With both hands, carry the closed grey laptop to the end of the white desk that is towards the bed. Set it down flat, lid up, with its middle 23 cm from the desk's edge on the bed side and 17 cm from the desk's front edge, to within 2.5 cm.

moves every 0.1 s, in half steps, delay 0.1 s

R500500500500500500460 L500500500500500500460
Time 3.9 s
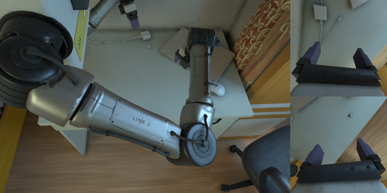C559 R542649374502598519565513425094e526614286 L485665460524596488527481406094e414660426

R502500490501510502460 L508498489502508499460
R507498477502526504460 L521494475505522497460
R513496456501546506500 L538490454508542494500
R518496443502562508460 L552486436512556492460
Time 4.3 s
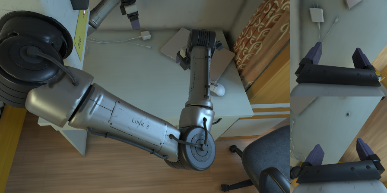C559 R543648370502598519551515415084e524615282 L489664455524596487513484402078e415660427

R519496432505576511461 L563482422515568489466e527502538
R522494425506584513500 L569480412516576488500e540502548
R523494421507588514500 L572480409516580488500e557502551
R524494420507590514500 L575480410516580488500e573502547
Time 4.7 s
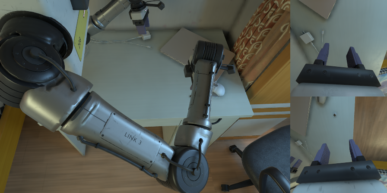C559 R547647355505598521496521402048e518617270 L502660438524596486462496408044e423660436

R523496421509590514500 L577480409516580486500e584500542
R523494421509590514500 L574480408516580486500e594496535
R523494421509590515500 L574480408517580485500e602492529
R524494420509588515500 L577480409517580485500e612482540
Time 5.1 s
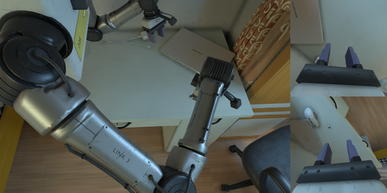C559 R552646339509597522437523426045e510619258 L517656419524596484419511443044e442660443

R524494420510588517500 L577478409517580485500e627462568
R523494421512588516500 L575478410517580485500e639444579
R523494421512588516500 L574480412517580483500e637438553
R522494419512588516500 L575480410515580484500e632438522
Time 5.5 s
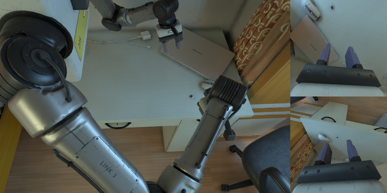C559 R556645323512596524404517480045e502620249 L532652401525595482403525497044e468650456

R524494418515588517500 L576480407515580484500e622444491
R524494420515588517500 L576478407517578483500e611450468
R523494421516588519500 L576478407517578483500
R523494421516588519500 L576478407517580483500
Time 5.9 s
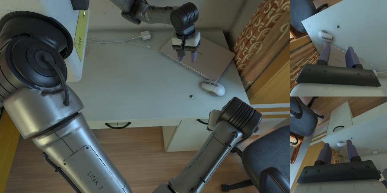C559 R561644306515595525409504542045e495619242 L547648382525595480420532551044e491640451

R523494421517586518500 L576478407516580482500
R523494421517586518500 L576478407517580481500
R520496424517582518500 L571478411517576481500
R521494431517576517500 L566480420514568482500
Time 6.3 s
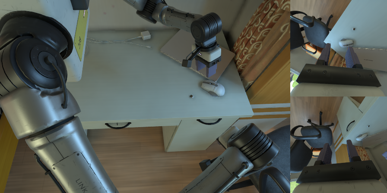C559 R566642290519594527450486585045e489619237 L562644364525594478464530588044e508628438

R516496444513562514500 L555482434511556486500
R512498459511548510500 L542486449508542489500
R508500474508530507500 L527490468506528493500
R504498489 L511496486
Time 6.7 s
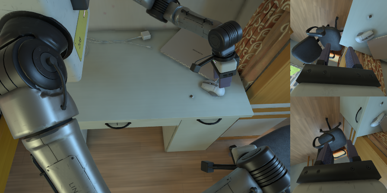C559 R568642281521594528484475595045e486618235 L571642353525594477496525597044e516620430

hold
hold
hold
B500500503
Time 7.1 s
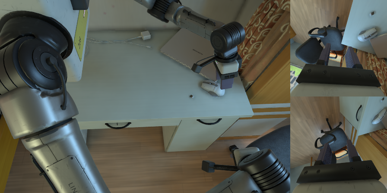C559 R568642280521594528485475596045e486618235 L571642352525594476497525597044e516620429

B500500511
R500500500 B500500522
B500500534
B500500546
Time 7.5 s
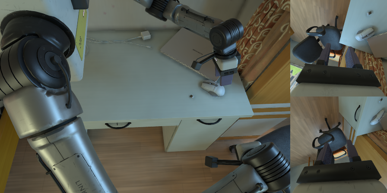C559 R573642288519594529479475595045e493618238 L571642360526594478492525596044e512620434

B500500556
B500500564
B500500570
B500500576
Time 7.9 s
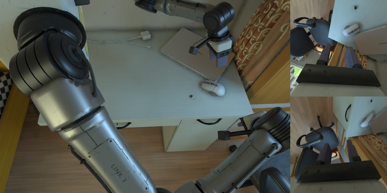C559 R583642314514594532463475590045e514618251 L570642385530594483475525594044e498620447

B500500581
B500500584
B500500585
B500500584
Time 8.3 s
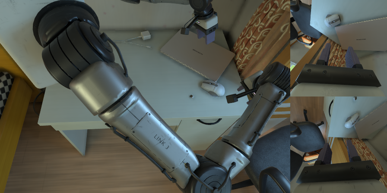C559 R590642350506594534443475578045e537618273 L560642416533594490454525585044e476620460

B500500581
B500500576
B500500570
B500500563
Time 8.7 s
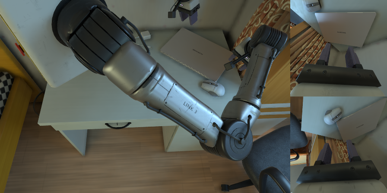C559 R589642386498594535428475564045e554618298 L545642443535594498437525573044e454620467

B500500555
B500500545
B500500534
B500500522
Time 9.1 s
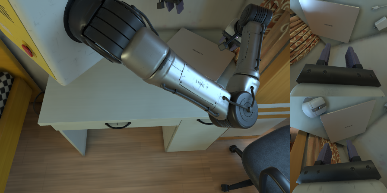C559 R584642407494594534420475554045e561618316 L533642458535594502427525564044e439620469

B500500510
hold
hold
hold
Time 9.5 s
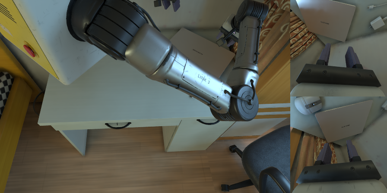C559 R583642409493594534419475552045e562618318 L531642459535594503426525563044e437620470

hold
hold
R500504500 L500504500
R500514500e500514500 L500514500e500514500
R500528500e500528500 L500528500e500528500
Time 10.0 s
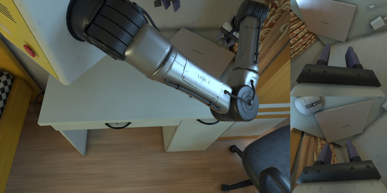C559 R583642409493594534419475552045e562619318 L531642459535594503426525563044e437621469

R500540500e500540500 L500540500e500540500
R500548500e500544500 L500548500e499544498
R500554500e497548499 L500554500e497550499
R499550498e499548498 L499550498e497548499
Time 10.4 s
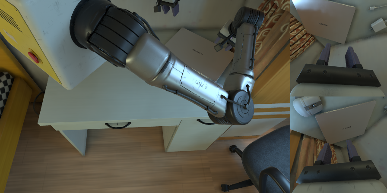C559 R583651409493594534419475552045e562628318 L531651459534594503426525563044e437630469

R499548498e500546500 L499548498e500546500
R500544500e500544500 L500544500e500544500
R500544500e500544500 L501542502e500544500
R500542500e500544500 L500542500e500544500
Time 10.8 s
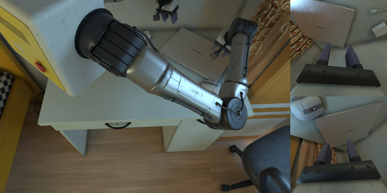C559 R583661409493594534419475552045e562637318 L531661459534594503426525563044e437639469

R500544500e500544500 L500544500e500544500
R500544500e500544500 L500546500e500544500
R500544500e500544500 L500544500e500544500
R500544500e500544500 L500542500e500544500
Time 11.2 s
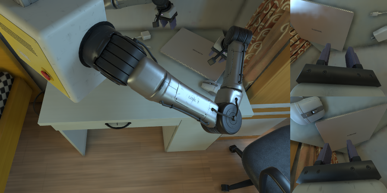C559 R583670409493594534419475552045e562646318 L531670459534594503426525563044e437648469

R500542500e500544500 L500540500e500544500
R500542500e500542500 L500542500e500544500
R500542500e500542500 L500544500e500544500
R500542500e500542500 L500542500e500542500
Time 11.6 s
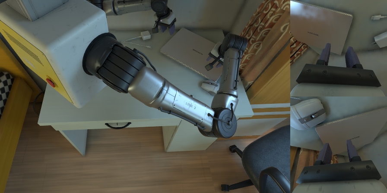C559 R583679409493594534419475552045e562655318 L531679459535594503426525563044e437657469

R500540500e500542500 L500540500e501540502
R500534500e503540501 L500534500e502538504
R500524500e503532501 L500524500e502532504
L500510500
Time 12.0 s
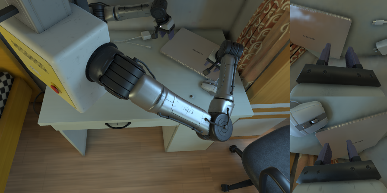C559 R583686409493594534419475552045e562663318 L531686459534594503426525563044e437665470

hold
hold
hold
hold
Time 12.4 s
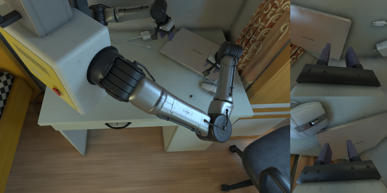C559 R583687409493594534419475552045e562663318 L531687459535594503426525563044e437665470

R513504509498500501500 L506504508498500501500
R526506519499500503500 L512506516
R543506531497500504500 L522508527496500502500
R552510535496500506500 L527508534494500501500
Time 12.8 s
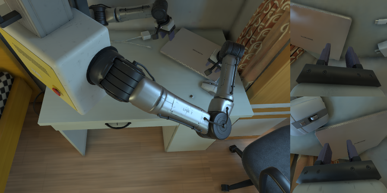C559 R588688412491594533419474553045e563663323 L534688462534594501426526562044e439664469

R560512538494500507500 L529512537490500502500
R563516539494500507500 L529514537490500502500
R563518541493500508500 L529518537488500503500
R563524539492498511500 L529522537486500504500
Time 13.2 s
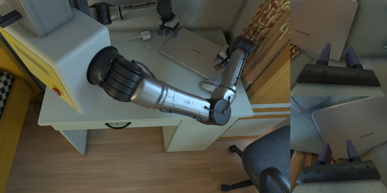C559 R600691420486595529421472554045e565661338 L539691470532595494425529560044e444661468

R558530539489498514500 L528532536483500506500
R551540533488500517500 L525540530481500507500
R534546521492500511500 L516546519486500504500
R519546511495500504500 L507546510
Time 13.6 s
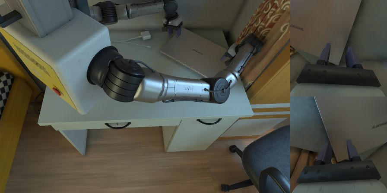C559 R611698427476594523423467555045e565655357 L545698476528595483424532557044e452656463

R505540502 L501540502
R500528500500500500492 L499528498500500500492
R497514504503500501500 L505512497499500498500
R491508509504500503486 L512508492497500495486
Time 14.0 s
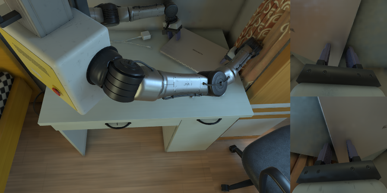C559 R611703427475594522423467555044e564654361 L545703476528594482424533557045e454657462

R484508514505500506500 L516508488497500493500
R483508515505500506500 L520508486496500491500
R478508515505498506500 L521508484496500491500
R475508516506498504500 L518508483495500489500
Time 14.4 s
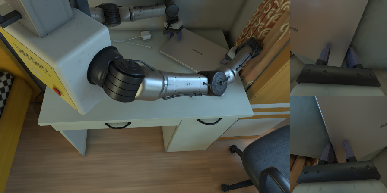C559 R611703428472593524425464555033e564655361 L546703475529594481425535556046e455656461

L518508483
R475510516505498506507
R475508518 L523506478
hold
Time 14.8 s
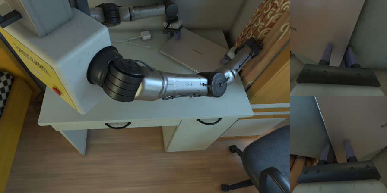C559 R610703428473593524424464555034e564655360 L546703476529593480425536556037e454656461

R475508518503498507500
hold
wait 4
R475504518504498509490 L524502476498500492490
R475498518 L526496475
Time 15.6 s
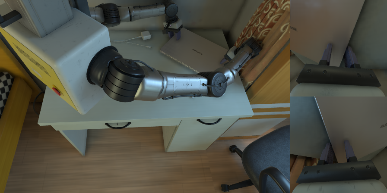C559 R610703428474593524424465555034e564655360 L546703476529593480425536556037e454656461

R475492518 L526490475
R474482521505498506495 L524480476
R474468525507496506500 L526466475
R477454526 L529450473
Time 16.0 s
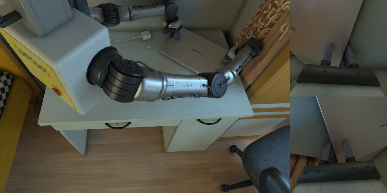C559 R610701427474594523425465556029e564655359 L545702476528594481425534557032e454656462

R479438525 L532430474
R475426523 L528418471495498489500
R466424507 L520414458495498489505e492490515
R455432493 L509422443
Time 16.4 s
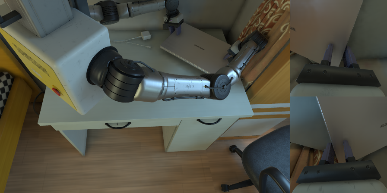C559 R610688425474594524425465556029e566653355 L544690475529594481425535557032e452654465

R448450478 L501440427
R446466470 L496458420
R449482475 L500474425
R455492488 L506480438
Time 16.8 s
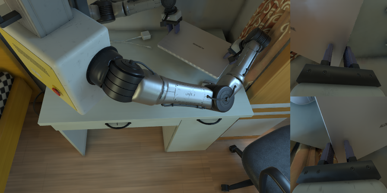C559 R604682416474594523425466556033e567656342 L539683465529594482425534557033e447658468

R465494505507496510504 L515484456
hold
R476496524
hold
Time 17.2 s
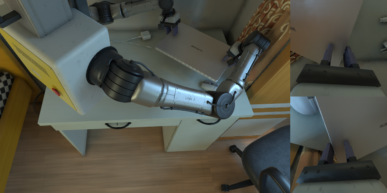C559 R603681413474594523425465556032e567657339 L538683463529594481425534557033e445659468

hold
hold
hold
hold
B499499502
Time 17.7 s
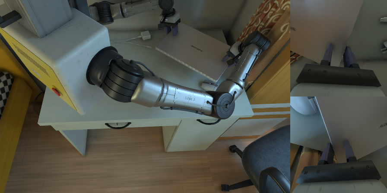C559 R602681413474594523425465556032e567657339 L538683463529594481425534557033e445659468

B495495507
B489490516
B482485525
R474496519506496508500 B476480534
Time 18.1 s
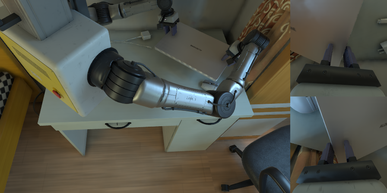C559 R601681415473594522423465553032e568657339 L534682462530594483423534554033e441659463

B470475541
B463471549
B457468555
B451466561
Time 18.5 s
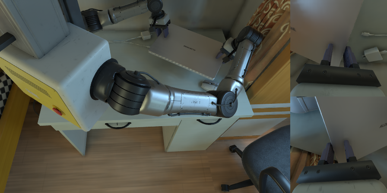C559 R593681419471594518416465542032e571657339 L520682456532594487416534543033e428659445

B445466566
R470498516 B439466570
B435467572
B431470574
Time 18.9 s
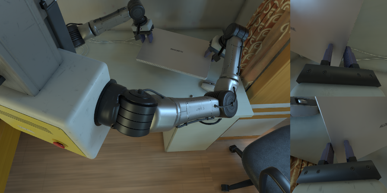C559 R576681421467594512410465525032e570657338 L497683443534594493410534526033e409659414

B430474574
B429477574
B430481573
B432486571
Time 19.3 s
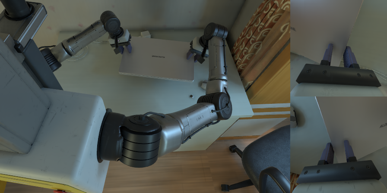C559 R551681417466594505406465506032e563657335 L470683422534594500406534507033e390659376

B435491566
B440494561
B446497556
B453499550
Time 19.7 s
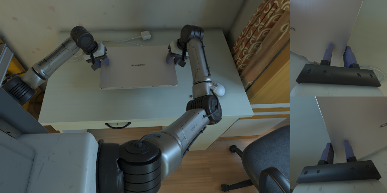C559 R527682409465594499407465489032e552657332 L446683400534594506407534490033e375659341

B460501542
B468502535
B476503527
B484502518
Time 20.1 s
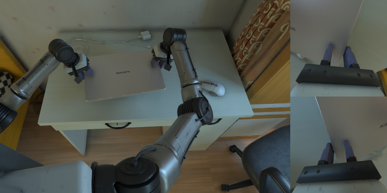C559 R511682404466594495409465479032e544657329 L431683386533594510408534480033e367659320

B492501509
hold
hold
hold
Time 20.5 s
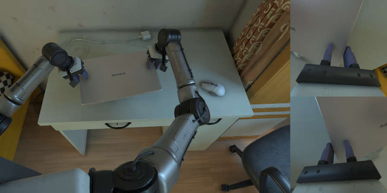C559 R509681403466594495409465478032e543657329 L429683385533594511409534479033e366659317

hold
hold
hold
hold
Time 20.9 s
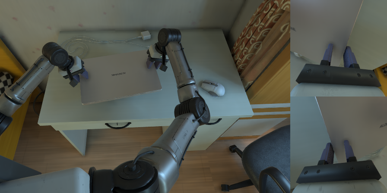C559 R508682403466594495409465478032e543657329 L429683385533594511408534479033e366659317

hold
hold
R453496489499498512500 L521486503503502488500
R438496485499500512500 L506486504503504488500
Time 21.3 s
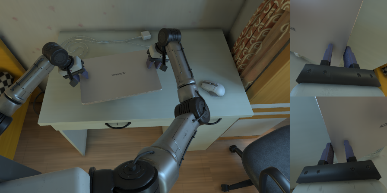C559 R508681403466594495409465478032e543657329 L428683385533594510408534479033e366659317

R418498476499504512500 L486488502503506488500
R405500472499504512500 L471490500504508489500
R396502467499506512500 L461492501504510489500
R393504464499508512500 L458496500503510488500
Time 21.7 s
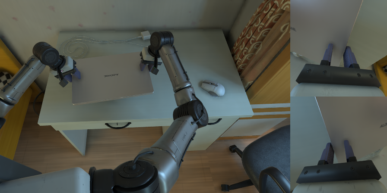C559 R497682398466594497408466483032e542662327 L417683384533594509407534484033e358660315

R394508463499508512500 L458502500503512488500
R395514465499508512500 L461508501501512488500
R399526468499508512500 L467518500501510488500
R407536471499506512500 L474530501501510488500
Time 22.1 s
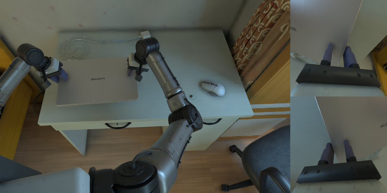C559 R483687392466594499407466490032e537668325 L401687384534594506407535491033e349661311

R423546477501504513500 L491542500
R439552482501502513500 L509548500502506490500
R454546491 L524542500
R463534495 L534532502
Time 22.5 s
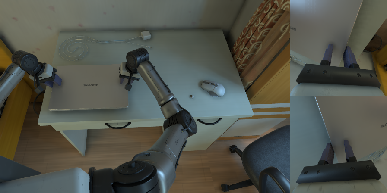C559 R476698389465594501406465493032e534673322 L394698383534594505406534494032e346665307

R466522498 L537520505
R467516500 L537514505
R469512499 L537508503
R469508499 L535504504
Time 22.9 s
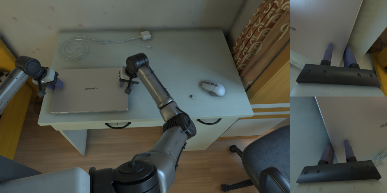C559 R476703389465594501406465493032e534675321 L394703384534594505406535494032e347666306

hold
hold
R477504498500498509510 L527502501502502490510
R487504500501498506515 L518502500501502493515
R496500500502500504500 L509500500503500496500
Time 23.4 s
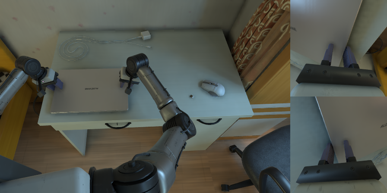C559 R476703389465594500407465493030e534675321 L394703384535594505406535494031e347667306

R502494499503500501527 L502494499502500499526
R506480499504500500500 L490480498504500503500
R509462496507500497538 L484460494507500506519
R515440484513500494500 L485440483512500507500
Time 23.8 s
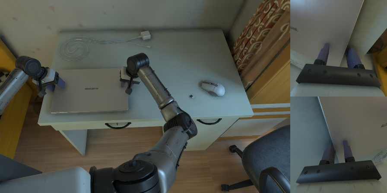C559 R477700389466594502406466492027e536674320 L394700383533594506406534495060e345666306

R520426471516502492540 L488428470515498508509
R520422453518502492538 L492422451516498510500e447488476
R516426440518500492535 L493424437516500510506e446488475
R512432431516500492500 L495430429513500509500
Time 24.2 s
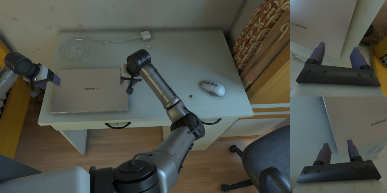C559 R480686382471595514404473490057e545670317 L391686376527595517404528498078e335664301

R509442430513502494520 L500440429512498507503
R507454439509502496500 L504454438510498507500
R505466454507500497500e528480489 L502468453507500506500
R502482472e520482495 L502482475
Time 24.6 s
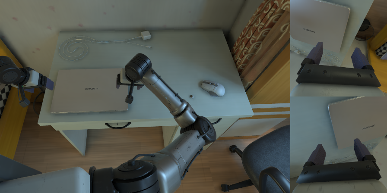C559 R482675369475594523403477488082e552667313 L391675363521594526403523499082e328663297

hold
L500500500
hold
hold
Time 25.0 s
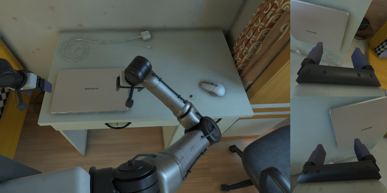C559 R482673367476594524403478488082e553666313 L391673361521594526402522499082e328663297

hold
hold
hold
hold
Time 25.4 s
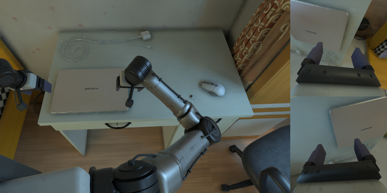C559 R482673367476594523403478488082e553666313 L391673361521594526402522499082e328663297

hold
hold
hold
hold
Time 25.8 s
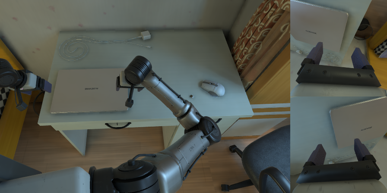C559 R482673367476594523403478488082e553666313 L391673361521594526402522499082e328663297

hold
hold
hold
hold
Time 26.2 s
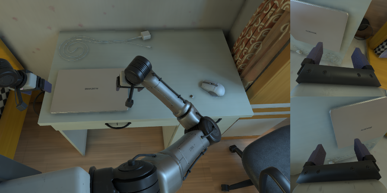C559 R482673367476594523403478488082e553666313 L391673361521594526402522499082e328663297

done
